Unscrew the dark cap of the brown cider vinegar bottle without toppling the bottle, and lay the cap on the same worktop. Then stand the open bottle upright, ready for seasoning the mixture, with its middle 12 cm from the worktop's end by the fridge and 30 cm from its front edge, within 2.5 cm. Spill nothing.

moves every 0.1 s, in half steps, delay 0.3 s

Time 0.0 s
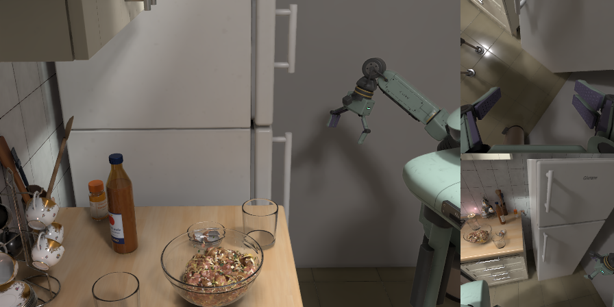C524 R599662662468595497440482578120e677655617

hold
R500498500
R500490500e500490500
R500478500e500478500
R499466498e500466500
R500458500e500460500
R500450500e497452499
R500450500e497452499
R500450500e497454499
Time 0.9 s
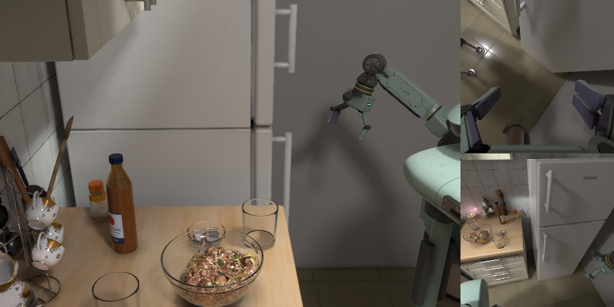C524 R599657662468595497440482578120e677651617

R500456500e498458501
R500458500e500458500
R500456500e500456500
R500460500e502458499
R500460500e500458500
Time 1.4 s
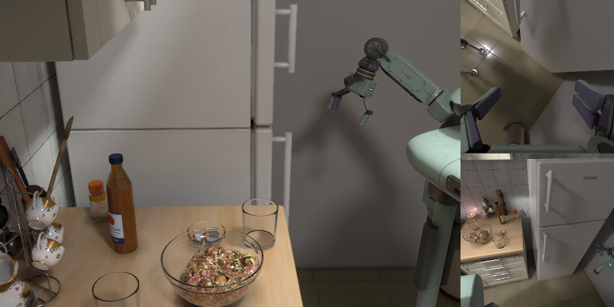C524 R599644662468595497440482578120e676638617

R500462500e500460500
R500460500e500462500
R500460500e500460500
R500462500e500462500
R500464500e501462502
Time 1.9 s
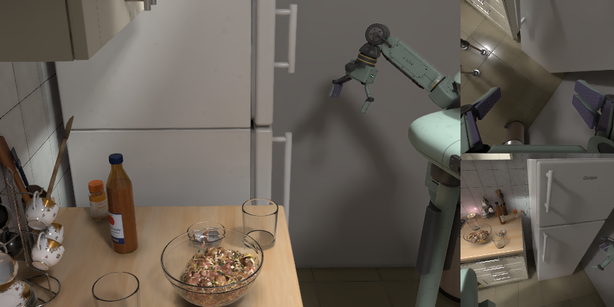C524 R599633662468595497440482578120e676627616

R500460500e500460500
R500458500e500458500
R500460500e500460500
R500462500e500460500
R500462500e500462500
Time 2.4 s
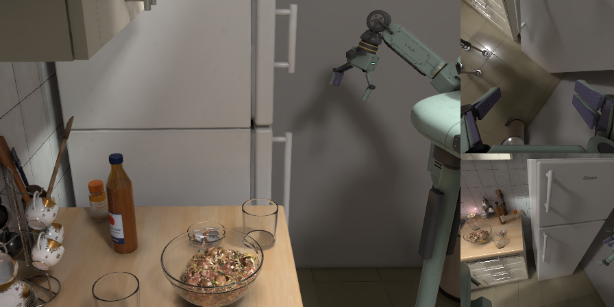C524 R599623662468595497440482578120e676616617

R500462500e500462500
R500466500e503464501
R500474500e507468501
R500486500e505482502
hold
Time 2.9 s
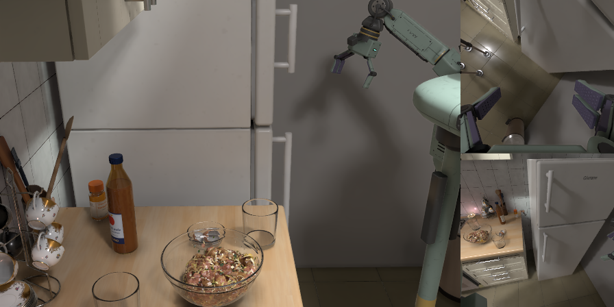C524 R599612662468595497440482578120e676606617

hold
hold
hold
hold
R498498479501498502500
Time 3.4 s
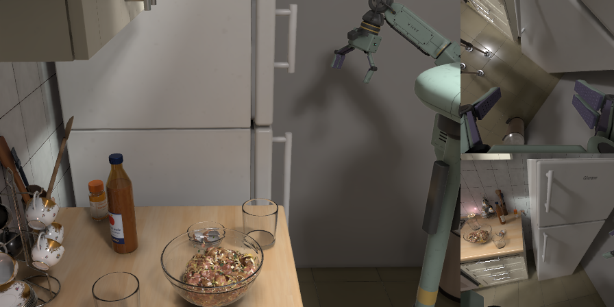C524 R599609662468595497440482578120e677602617

R496494455504496503500
R492492433504494505500
R487490415505490506500
R484492403505488506500
R479490394506488508500
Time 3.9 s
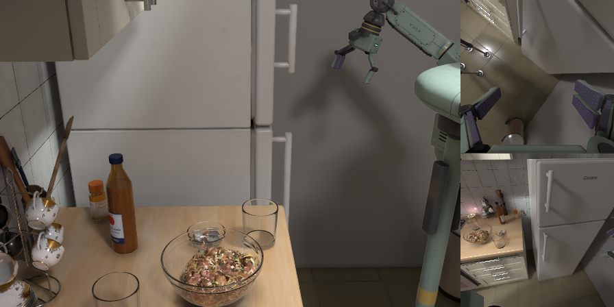C524 R599608657467594498440481577120e679602616

R472490389506488508500
R469490391506488508500
R464490395505488506500
R461490397505488506500
R456488397506488508500
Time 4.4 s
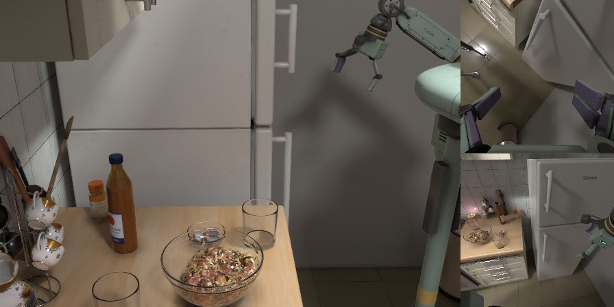C524 R592606628461592501433471569120e688602611

R451488395506486508500e470484508
R446490399506486508500e449492523
R443490401506488508500e428500535
R441490406506488508500e414500538
R438490410506488508500e408492530
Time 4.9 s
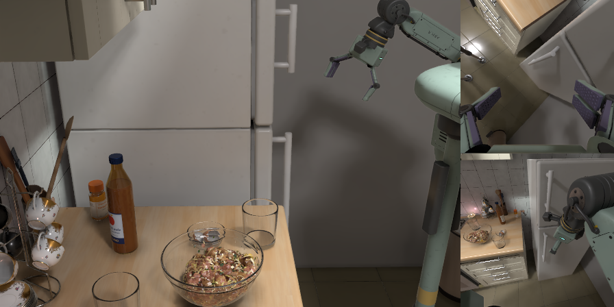C524 R583603604455589503429463560120e685598611

R435490412506488508500e399488521
R433492413506488508500e389488514
R428492413506486508500e372494511
R426490416506488508500e371492501
R420490419507488510500e372494489
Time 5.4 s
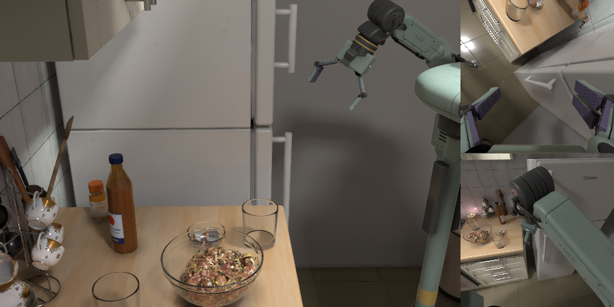C524 R566601579449586503426454549120e662596618

R419490422509488509500e376494478
R418492424506488508500e380498469
R417492425506488508500e384502463
R415492430507488510500e388510457
R410492430509488509500e395508449
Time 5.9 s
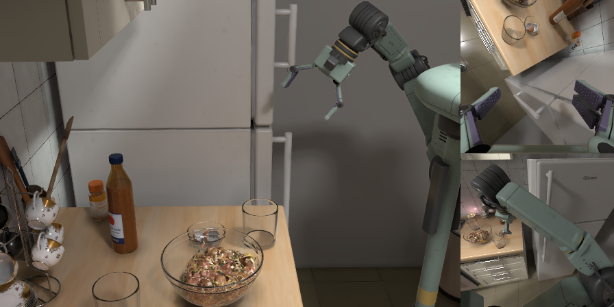C524 R546598557443582503425446537120e628594617

R409492433509488509500e402510446
R411490437507488510500e415510444
R407492438507488510500e424508441
R405494442507488510500e424516437
R403492443507488510500e433514435
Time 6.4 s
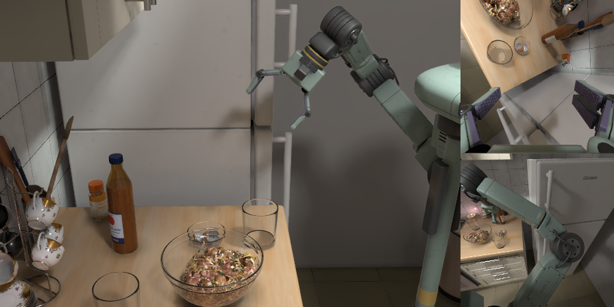C524 R523596537438578502425439525120e599594604

R401492444507488510500e435518431
R403492447507488510500e440520427
R401494448507488510500e449518427
R398494452507488510500e451522422
R400492455507488510500e457518421
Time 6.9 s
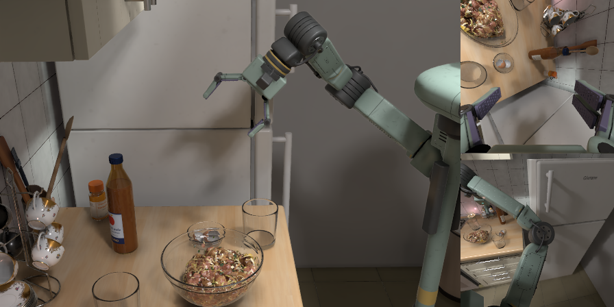C524 R498594521432573500427433513120e579597586

R412496461507490510500e470508430
R433496473506492508500e483502446
R455494484e490500462
R470498493502498504500
R482498500502498504500
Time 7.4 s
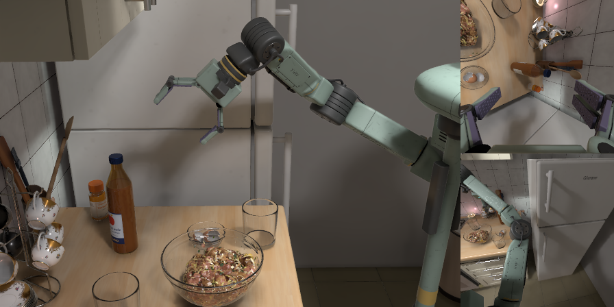C524 R473592507428569497431428501120e567601564

hold
hold
hold
R500500500
hold
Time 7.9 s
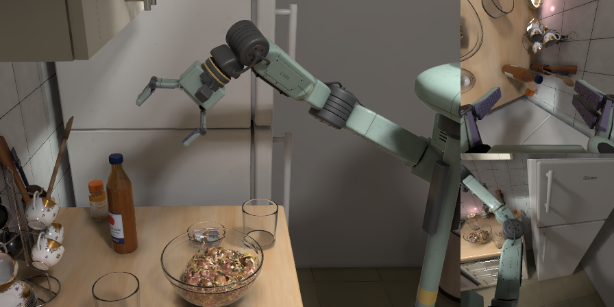C524 R466592505426567497433426497120e566601558

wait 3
R489518501500508500500
R479538502499518498500
R463560502498526496500
R458572505501532497500
R462568505501530497500
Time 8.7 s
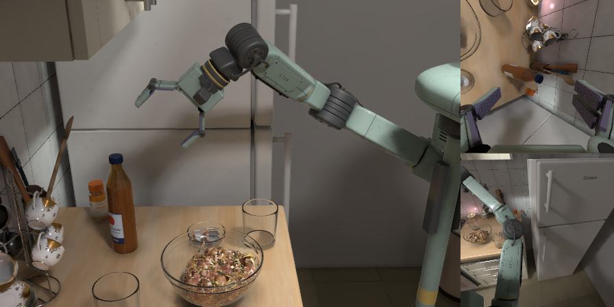C524 R464594505426567500433426500120e565601558

R470554503499526498500
R480536501499518498500
R488522499502510499500
R494510501
R496504502500502500500
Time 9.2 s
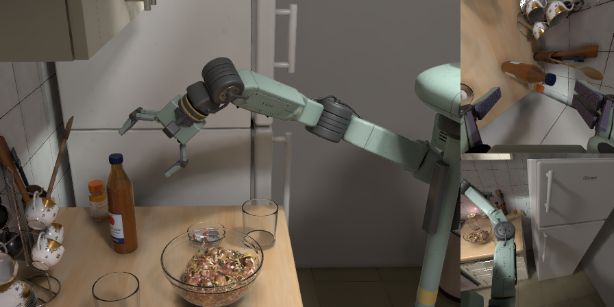C524 R455610506430569517433428517120e562606547

hold
hold
hold
hold
hold
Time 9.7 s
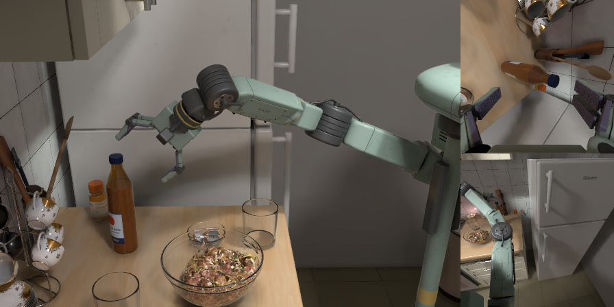C524 R454612506431570520433428519120e561607544

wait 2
R489514501500506500500
R479528502500512500500
R473542500500516500500
R475546499500518500500
R482540500500516500500
R491532500500510500500
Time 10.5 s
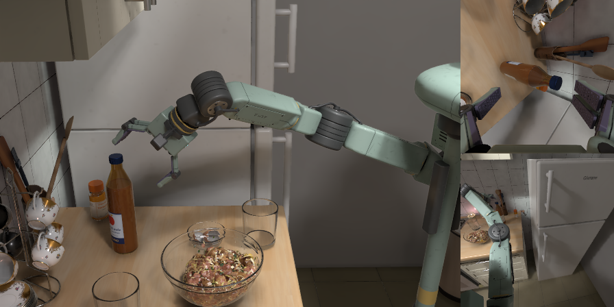C524 R451616506432570524434428523120e561608540

R496526502499506498500
R498526501499502494500
R496534502497500488500
R495546503495500485500
R494554505495496485500
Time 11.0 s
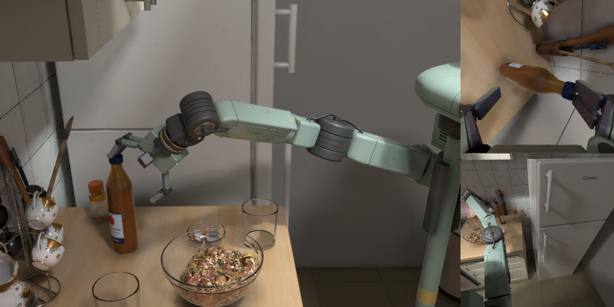C524 R448624506435570530437429530120e560612531

R495560507495490485500
R495560512494484483500
R495560512495476480500
R495560513497472479500
R498560514496468478500
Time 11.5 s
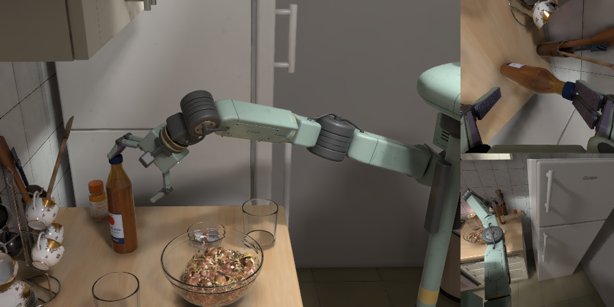C524 R448624507434570528436429528120e560612532

R498560514496464478500
R497560517496462478500e495534545
R496558520498458479500
R495554522501454479500
R494548523500452482500
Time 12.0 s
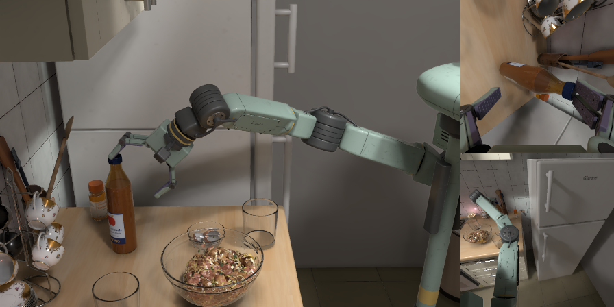C524 R448624509429569509431428508120e559615551

R492540524501448484500
R492532524502446486500
R491524522502446490500
R492520520502450490500
R493516517503456492500
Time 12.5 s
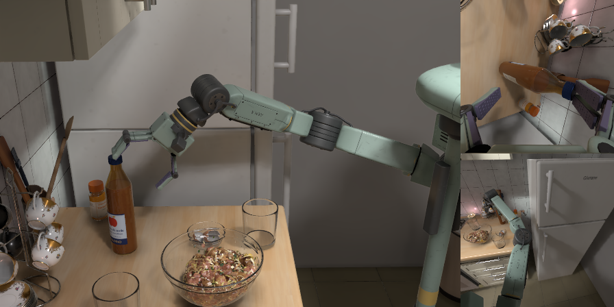C524 R448624513431569478435428477120e560621566

R493512512502466495500
R495506509500478496500
R500498504501488497500
R502490504
hold
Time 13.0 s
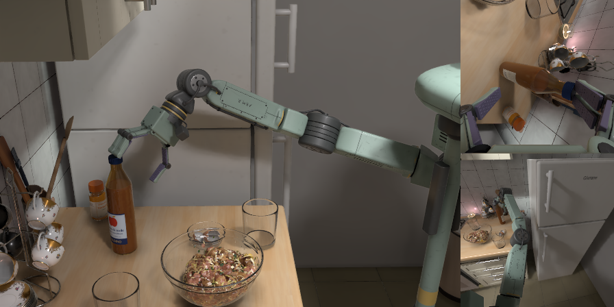C524 R446624517445569453448428455120e559621563

R502494499500500500500
hold
hold
hold
hold
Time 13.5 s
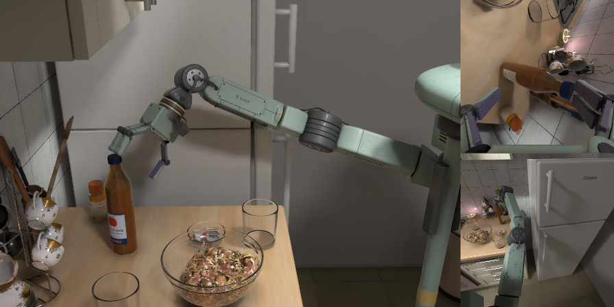C524 R446623517447570451449428453120e559618559

hold
hold
hold
hold
R504492498496512500500
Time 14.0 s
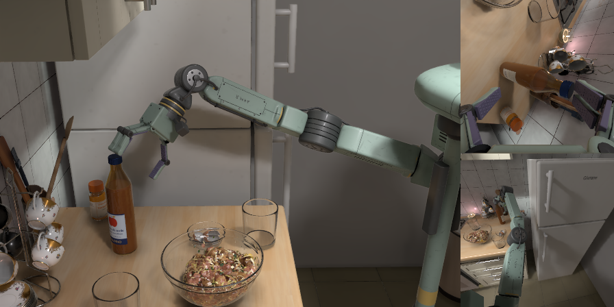C524 R446623517447570451449428453120e559618560

R511486495491526500500
R517480489483544497500
R520474481474556493460e508514543
R516468474462566490460
R512466474456572488460
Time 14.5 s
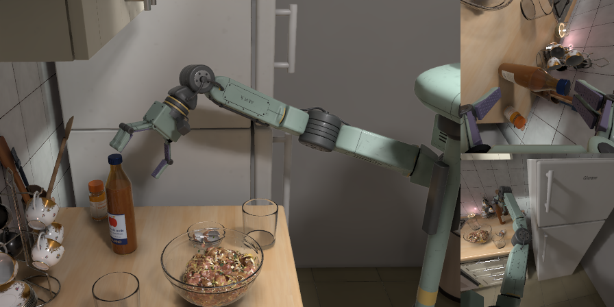C524 R448620517441568455443426463120e560620565

R506468477452574488460
R503470479449572492460
R497474486448570494460
R494478492447570497460e492494470
R494482492445570500467
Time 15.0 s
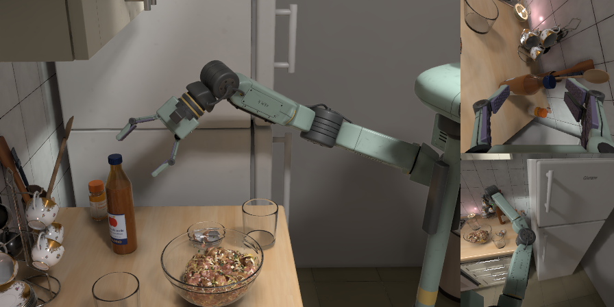C524 R451611510423560477436434539088e562619570

R493490495445570505500
R490494498445570507500
R488500499447570510500
R486508498451572517500
R481516498457570521500
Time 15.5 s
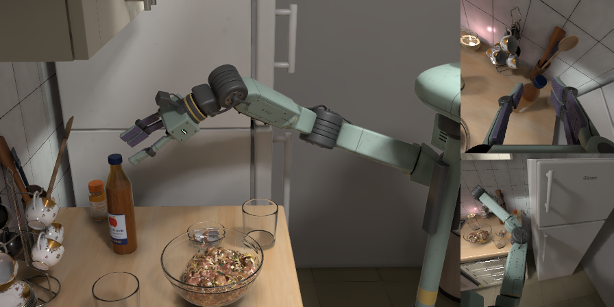C524 R449607509416554499475464590047e560618563

R471524501474562519500e494492411
R466526503492554515500e504484394
R471518505501538511500e507486405
R482512504502522508500e506494435
R492506506502512504500e507494463
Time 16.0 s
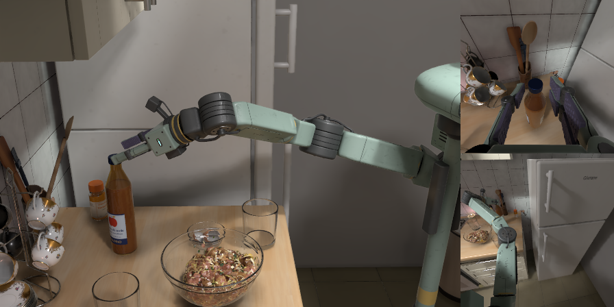C524 R443611509417545533537499593046e558618546

R497502504
hold
R498502501500500500500
hold
hold
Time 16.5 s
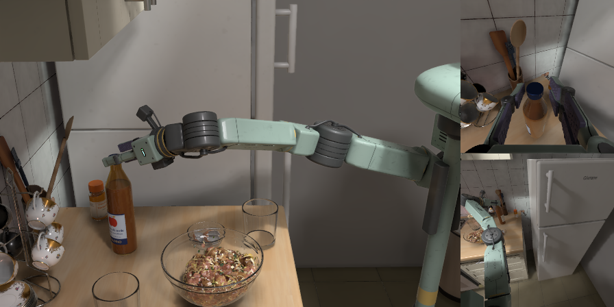C524 R440613510421541546551500586046e559615530

hold
hold
R498502496500500500460
R496502493500500500460
R498502492500500500460
R499502498500500500460
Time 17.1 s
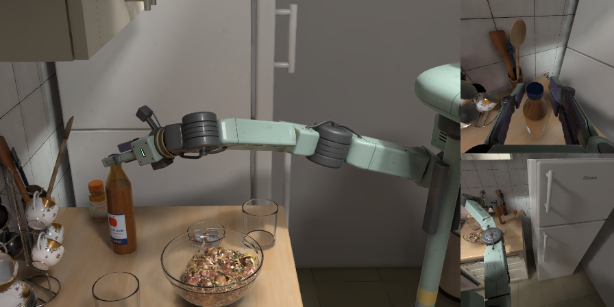C524 R440613509421541546551500586045e559615529

R498506501500496500500
R498510501499490498500
R497512504498478496500
R497512504499466498500
R497512504499456498500
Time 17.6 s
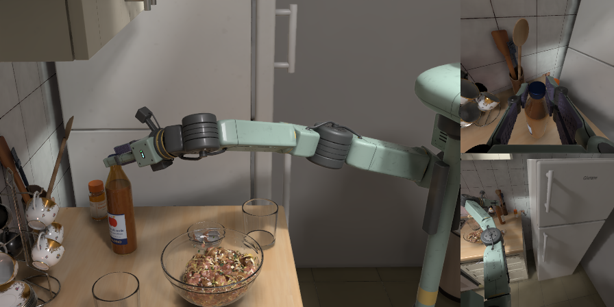C524 R440614509420541545549500587030e559615529

R497512504498448496500
R497514504500444496500
R497514504501444497500
R496514502500446496500
R496514502500444496500
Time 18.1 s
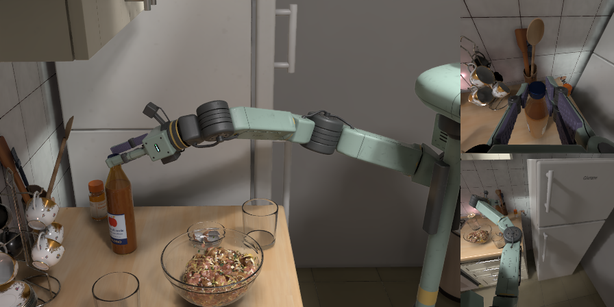C524 R440613509410541514515500599030e559617554

R496514502501444497500
R495514504499444498500
R495514504500444496500
R495514503501446497500
R496512500501450497500
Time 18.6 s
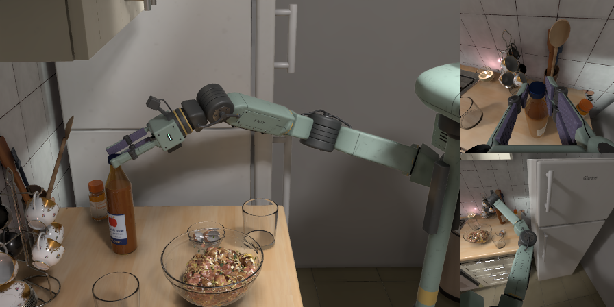C524 R440613510414541470466499594030e562624573

R496512500501458497500
R496508500500468500500
R499504498500478500516
R499504498500488500500
hold
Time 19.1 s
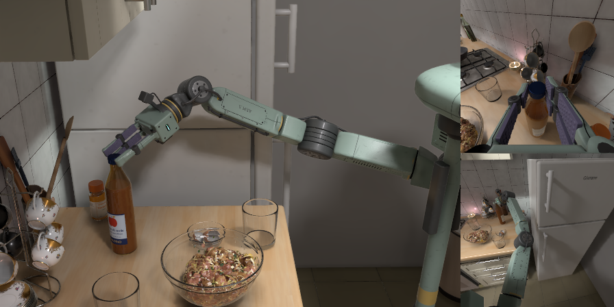C524 R439613511435541436430500572030e559627567

R500498500
hold
hold
R500500500500502500500
R500498500500512500500
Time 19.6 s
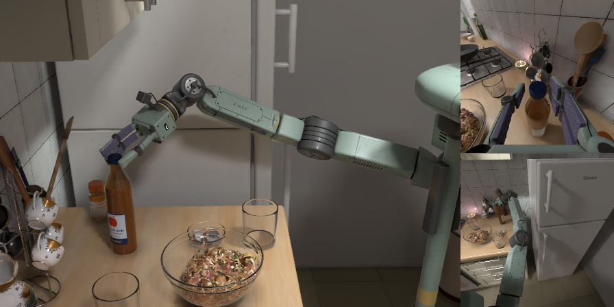C524 R439614511440541432425500566046e558625562

R500498500500524500500
R502498499500540500500
R504498498500552500500
R505500496498556501500e514482533
R504500494498558501500
R502502495500558500500
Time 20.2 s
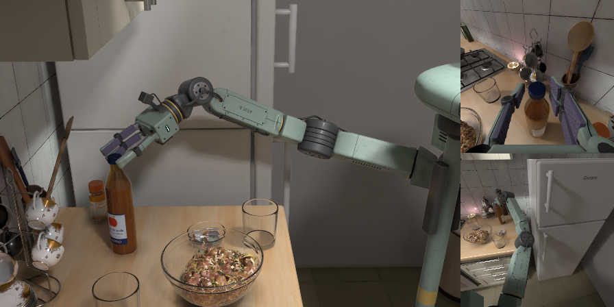C524 R439613511426541447442500581046e561627573

R500498496500560500500
R499498498500558500500
R499498498498560501500
R499500498498560501500
R500500496499558498500
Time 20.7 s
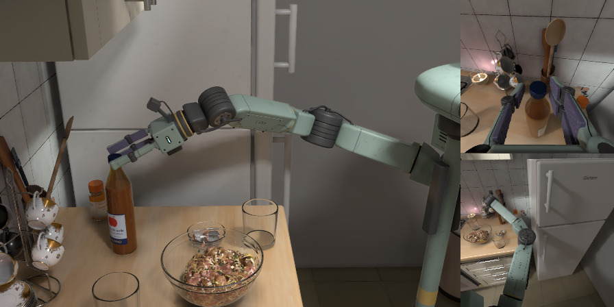C524 R440614510410541487485499599046e562619570

R500500496499552498500
R501500497500542500500
R500500500500530500500
R502500499500520500500
R502500499500512500500
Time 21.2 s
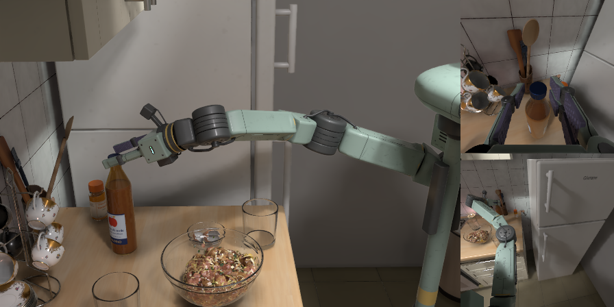C524 R439613509415541532535500594046e559614544

hold
hold
hold
R500502500500500500460
R500502500500500500460
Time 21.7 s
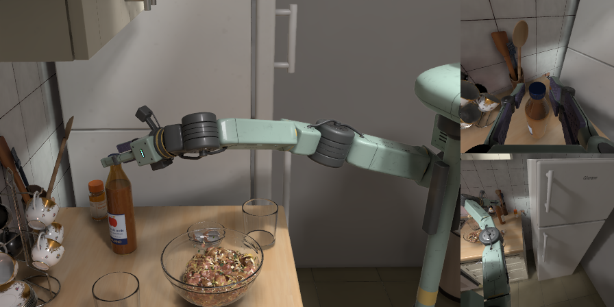C524 R440613509421540546551500586046e560614529

R500500500500500500460
R500500500500500500461
hold
hold
hold
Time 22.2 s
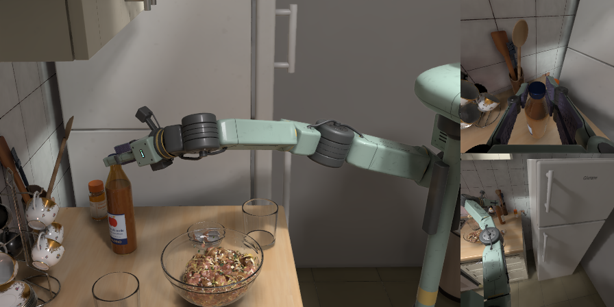C524 R440613509421540546551500586030e560614529

hold
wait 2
R500500500
R500504500499496498500
R498510501498490496500
R498510501498478496500
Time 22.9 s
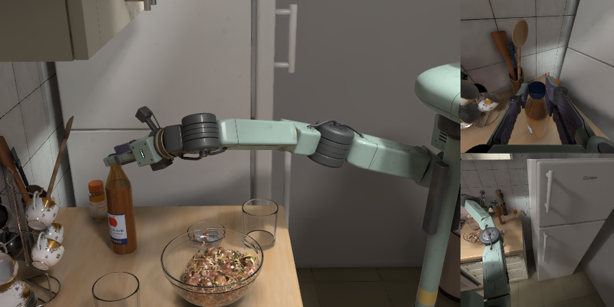C524 R440613509421540546551500586030e560614529

R499512503498466496500
R497512504498456496500
R497512504500448496500
R497512504500446496500
R498514505498444496500
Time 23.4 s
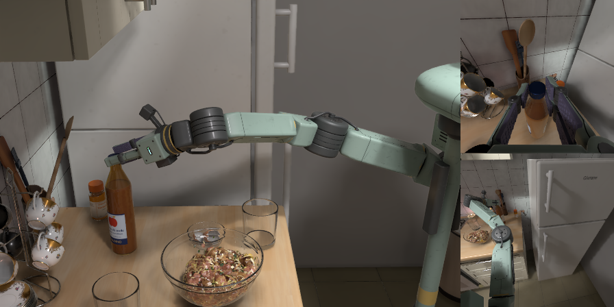C524 R440613509413541527530500595030e559614549

R497514504501444497500
R497514504501444497500
R496514502500444496500
R496514502500446496500
R496514502501446497500
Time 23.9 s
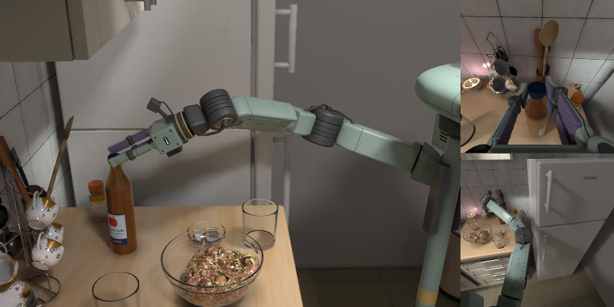C524 R440613510410541482481500598030e562620572

R495512503501446497500
R495512503501450497500
R496512500502456499500
R497508499500468500500
R499504498500480500516
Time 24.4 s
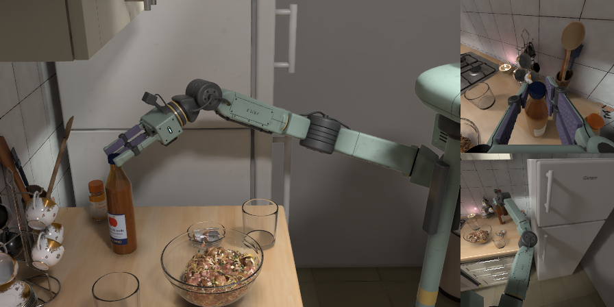C524 R439613511429541443438500578030e561627571

R499504498500488500500
R499502498
hold
hold
hold
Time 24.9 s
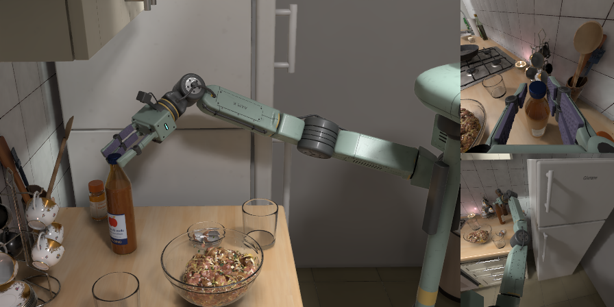C524 R439614511440541431425500566040e559624563

R500500500500502500500
R500498500500512500500
R501496502500526500500
R504496498500540500500e516516559
R505498496500550500500
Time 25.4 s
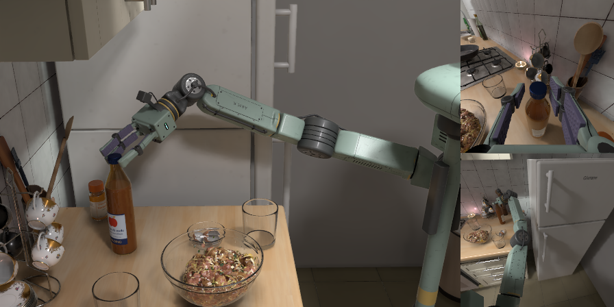C524 R439613511439541432426500567046e559624563

R504500494500556500500
R505500496500558500500
R503498496498558501500
R501498497497558499500
R500498496499560498500
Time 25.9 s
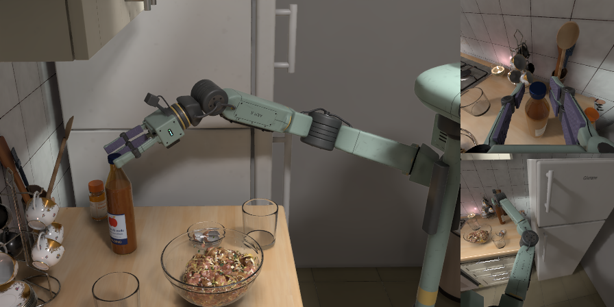C524 R440613510416541464460499591046e563624575

R500498496500560500500
R500496496500560500500
R501498497500558500500
R502498495500552500500
R500500496500542500500
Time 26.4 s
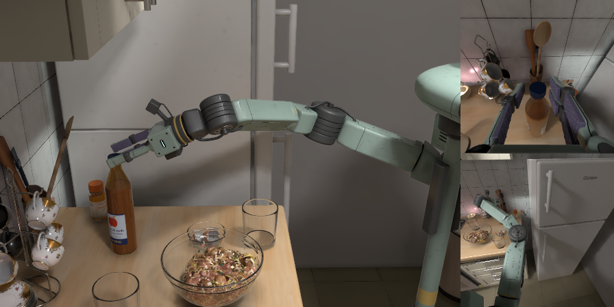C524 R440613509409541511511500599046e561614562

R501500497500530500500
R502502499500520500500
R502502499499510498500
R500502500499506498500
R500500500500502500500
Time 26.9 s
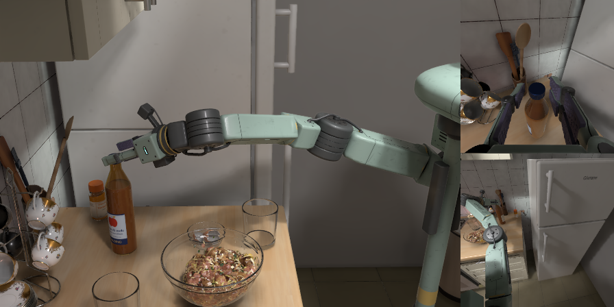C524 R440612508420540544548500588046e560612534

hold
hold
R498500501500500500460
R499500498500500500460
R499500498500500500460
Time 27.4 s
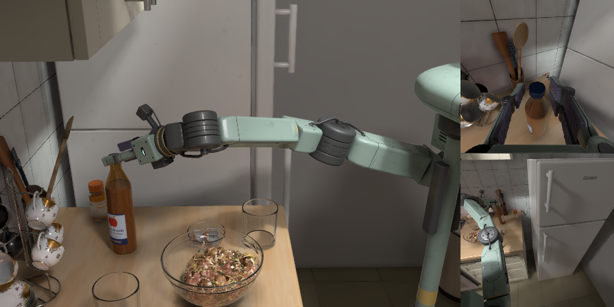C524 R440612508421541546551500586046e560612528

R500502500500500500460
R498506501499496498500
R498510501499490498500
R498512501499478498500
R497512504498466496500
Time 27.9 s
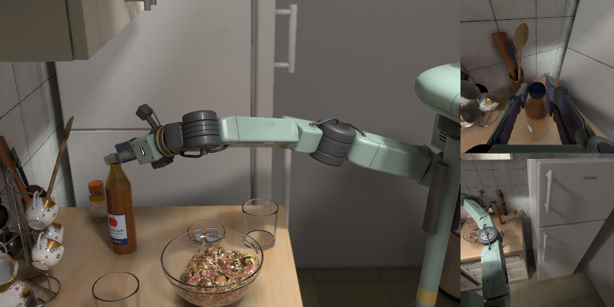C524 R440612508421541546550500587030e560612529

R497514504498456496500
R497514504498448496500
R497514504500444496500
R497514504500444496500
R497516504498444496500
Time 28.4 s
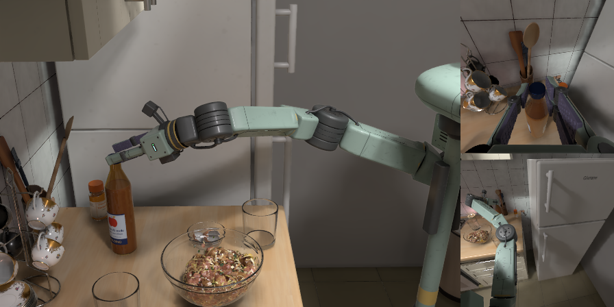C524 R440612509412541524526500597030e560612548

R497516504498444496500
R495516504500444496500
R495516503501444497500
R495514503501444497500
R493514504501446497500
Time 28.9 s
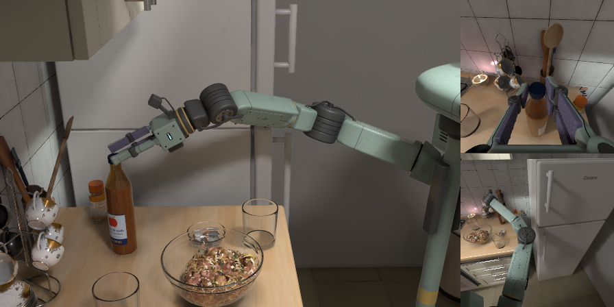C524 R441612510412541478476500597030e563617572

R494514501501450497500
R496512500501456497500
R496510500500468500500
R499504498500478500500
R498498496500490500500
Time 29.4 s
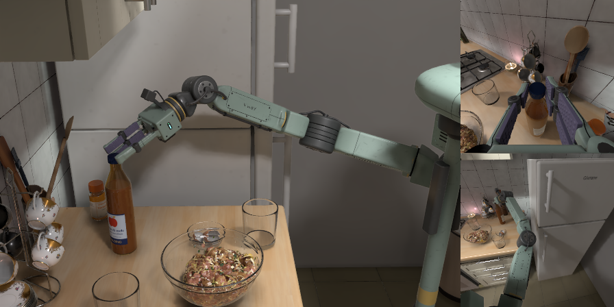C524 R440612511431541441435500576030e561625571

R498490496
R501480497
R502474499498500501500
R500480500
R500490500
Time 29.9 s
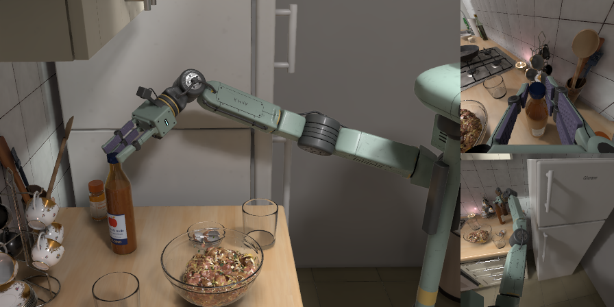C524 R440610511440541432425500566030e559622562

R500496500
hold
hold
R501492515
R502488532502500499500
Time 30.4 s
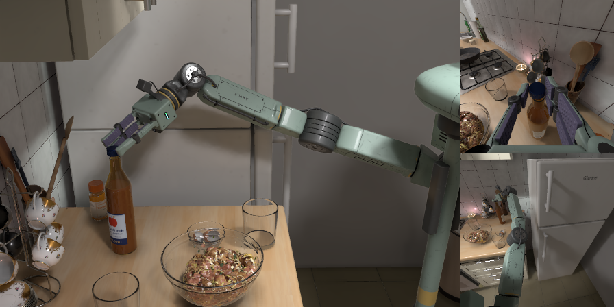C524 R440607511439541431425500566030e559619559

R504492549505504496500
R504506558506510490500
R503528570512518483500
R503550570514522478500
R502568559515524477500
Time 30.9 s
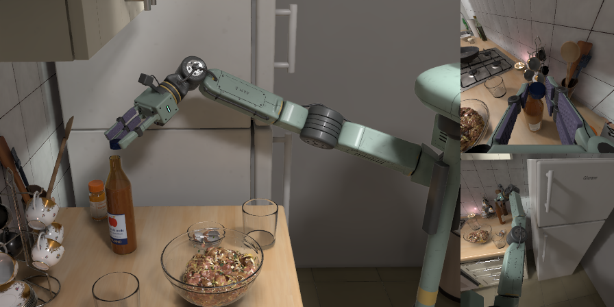C524 R440605519439543434426500568030e560616560

R502582550515524477500
R503588538515524477500
R504588531515524477500
R503590525515524477500
R503592521515524477500
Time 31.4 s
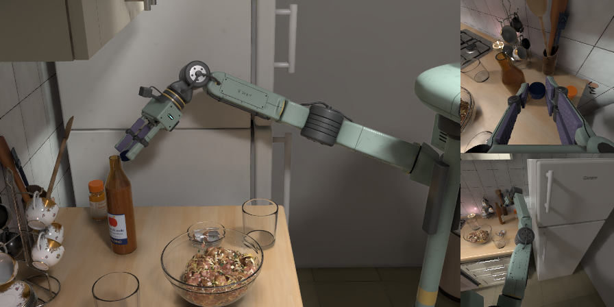C524 R441621535438562453443504582030e562618569

R501592515515524477500
R502590513515524477500
R502586508512518483500e489530483
R503578505
R501562502501502497500
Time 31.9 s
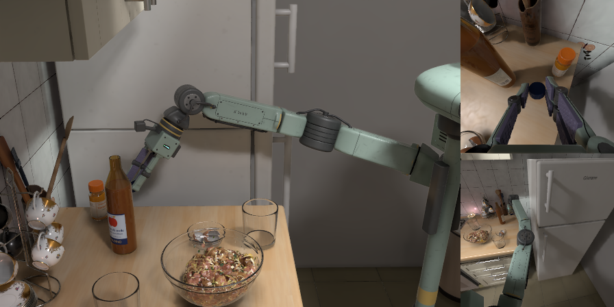C524 R442646540445580476463502593030e561623570

R501548502
R500534500
R500528500
R500520500
R500514500
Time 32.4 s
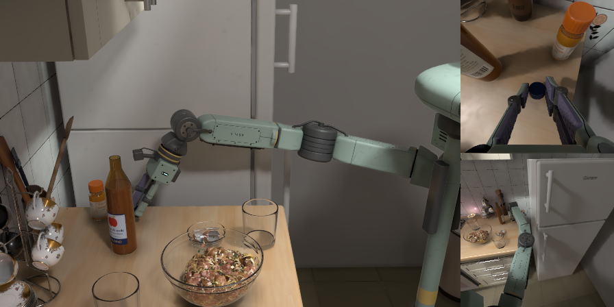C524 R442664541448584483469500595030e560632571

R500508500
R500508500
hold
hold
R500504500502500499511
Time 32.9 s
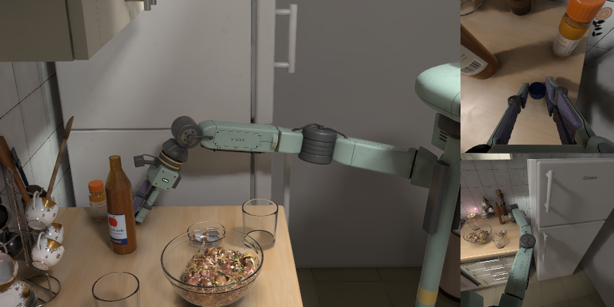C524 R442667541448584483469500595030e560633572

R500502500
hold
hold
hold
R501478497498502501500
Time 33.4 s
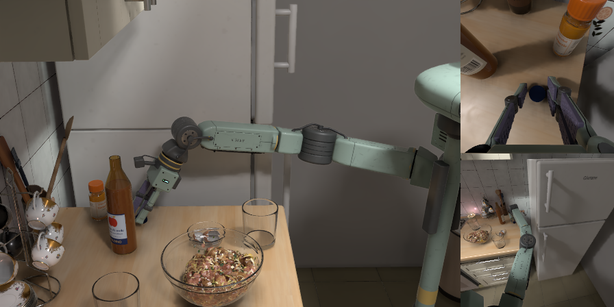C524 R442667542448584483469499595041e560633572

R503454496499506503540
R511430495498508505540
R520418490498510505540
R531410481499510507536
R541406469499512507500
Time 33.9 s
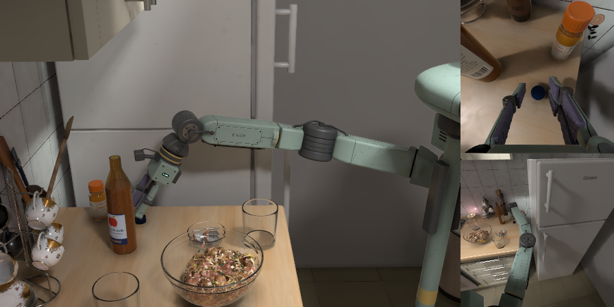C524 R442661541447583484471500596045e560631572

R550414460499512507500
R551422450499512507500
R550432433497512508500
R543444423497510508500
R524464421498510505500
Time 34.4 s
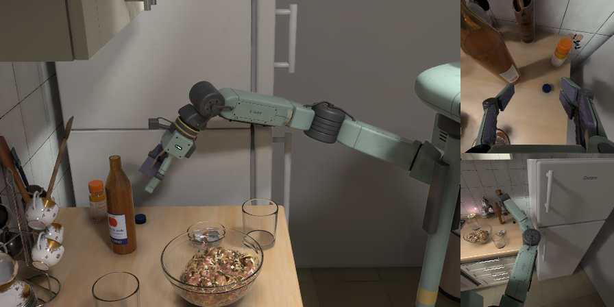C524 R453637533439579489482499598084e565620579

R504482431499508503500
R492494448499506503500
R490500465
R489500483499502503500
R493500490
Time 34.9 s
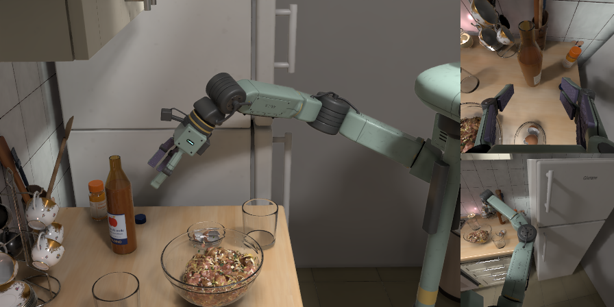C524 R459626515434575494491500600084e566611574

hold
hold
hold
R487508500
R470514497
R455520495
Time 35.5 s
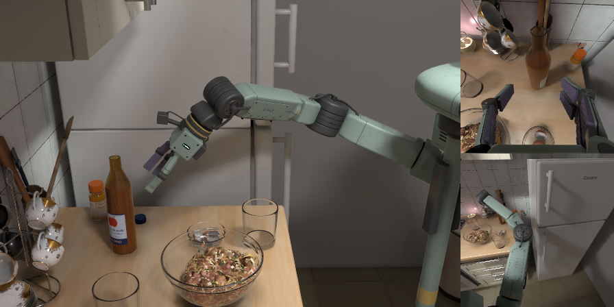C524 R458626511433574495492500600084e564611569

R449522496
R445526496
R446524495500500500490
R454520496
R462516496501500502500
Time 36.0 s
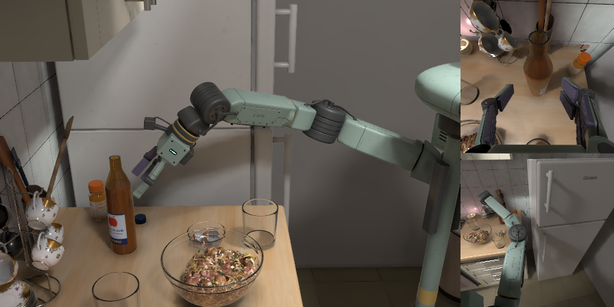C524 R449630510434575495492500600084e561613561

R475510499
R487504500
hold
R499500498
hold
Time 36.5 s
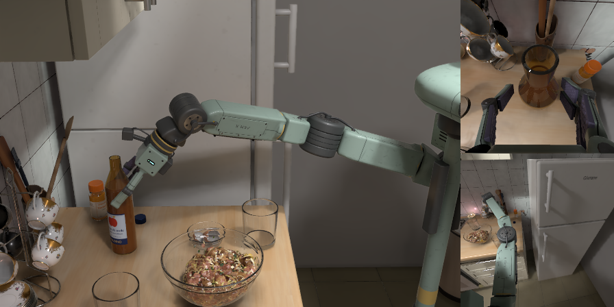C524 R438635509434575495492500600084e558616547

R500500500500500500460
R500500500500500500460
R500500500500500500460
R500500500500500500460
R499500498500500500490
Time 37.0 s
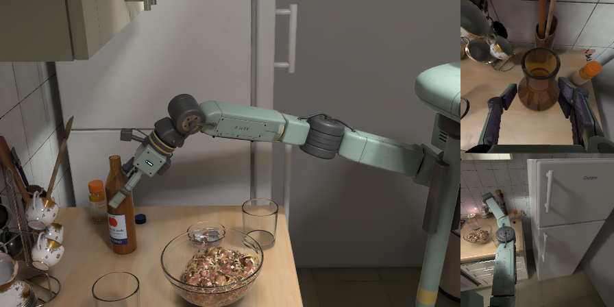C524 R438635509433574495492500600071e558617546

R499500498500500500490
R500500500500500500490
hold
R500500500
hold
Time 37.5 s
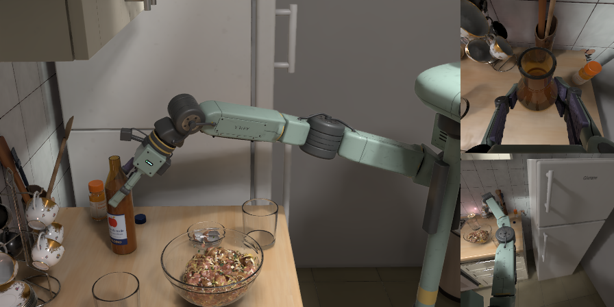C524 R437635509433574495492500600059e558617546

hold
hold
hold
R503492501
R507482505
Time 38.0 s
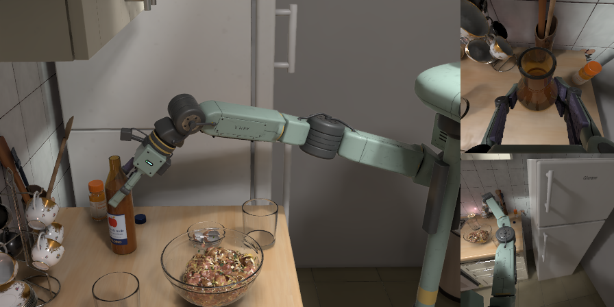C524 R437635509433574495492500600059e558617546

R516474514
R527474523
R542478535
R552484542
R556488546
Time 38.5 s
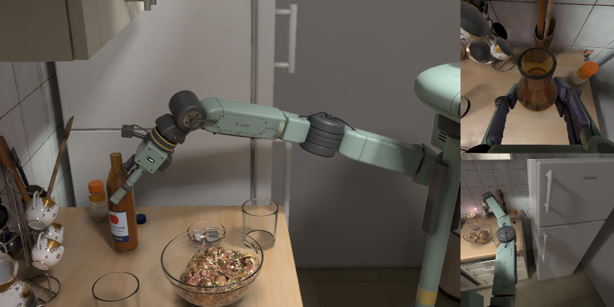C524 R440632511433574495492500600059e559615552

R557494548e524504586
R555500549e529508582
R553506545e531506576
R545510538e528504562
R535512530e523504547
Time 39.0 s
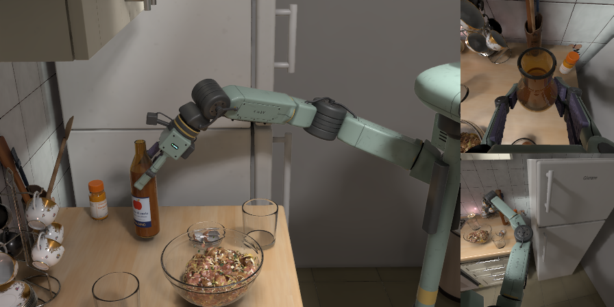C524 R452630521433574495492500600059e564614572

R523512520
R515512513
R510508506
R505506502
R503502501
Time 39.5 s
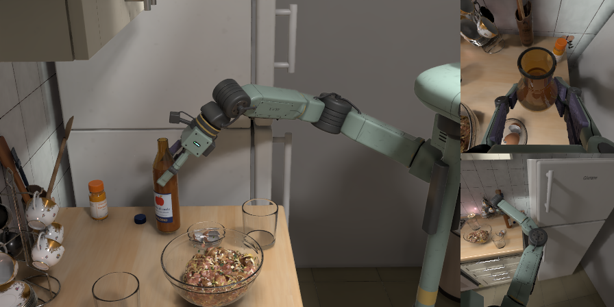C524 R462633530433574495492500600059e571616587

R500502500
hold
hold
R500502500500500500510
hold
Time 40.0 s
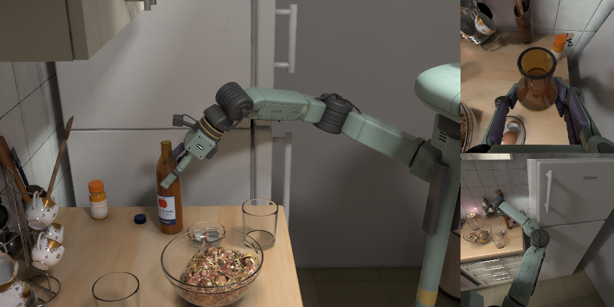C524 R463635531433574495492500600059e572616589

hold
R500502500
R503500501500500500519
R516492501
R533480504
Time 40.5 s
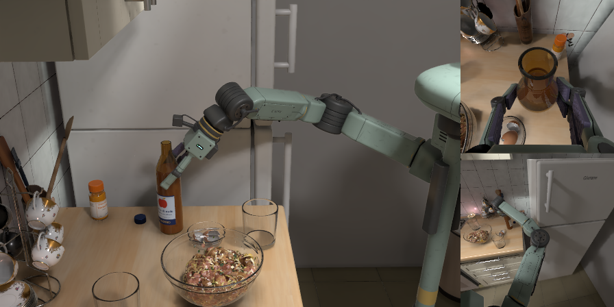C524 R463635531433574495492500600069e572617589

R560464504
R579454506
R579454506
R565462506
R546474502
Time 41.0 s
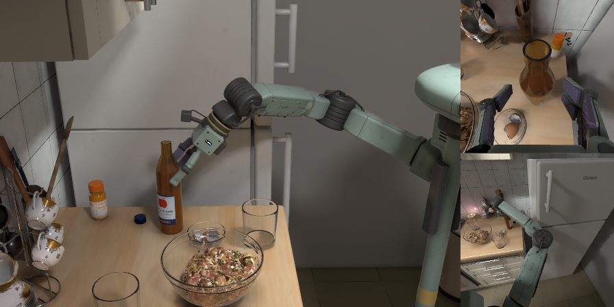C524 R470632532433574495492500600088e575614593

R532482502
R519488502
R507496501
R502498499
hold
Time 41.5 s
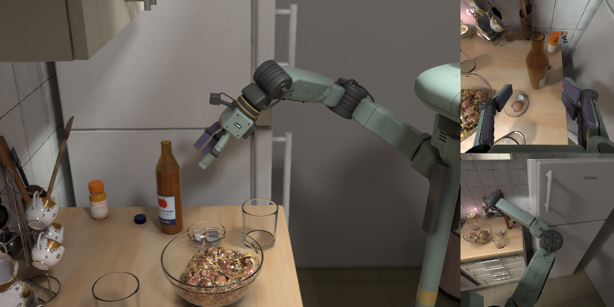C524 R486623533433574495492500600088e583609599

hold
hold
hold
hold
hold
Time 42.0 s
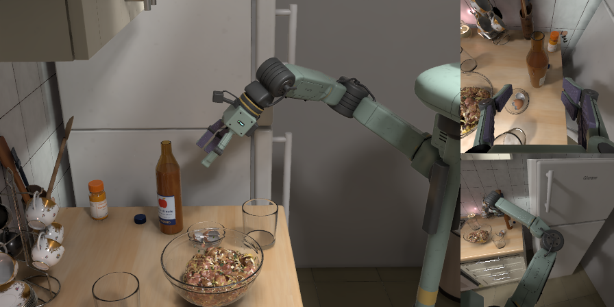C524 R487622533433574495492500600088e584608600

hold
hold
hold
hold
hold
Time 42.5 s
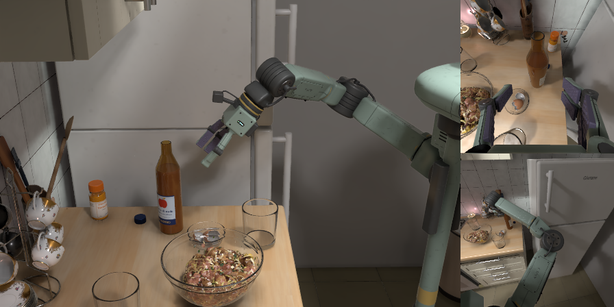C524 R487622533433574495492500600088e584608600

hold
hold
hold
hold
hold
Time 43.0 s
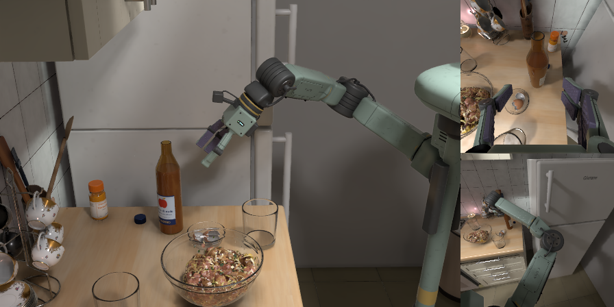C524 R487622533433574495492500600088e584608600

done
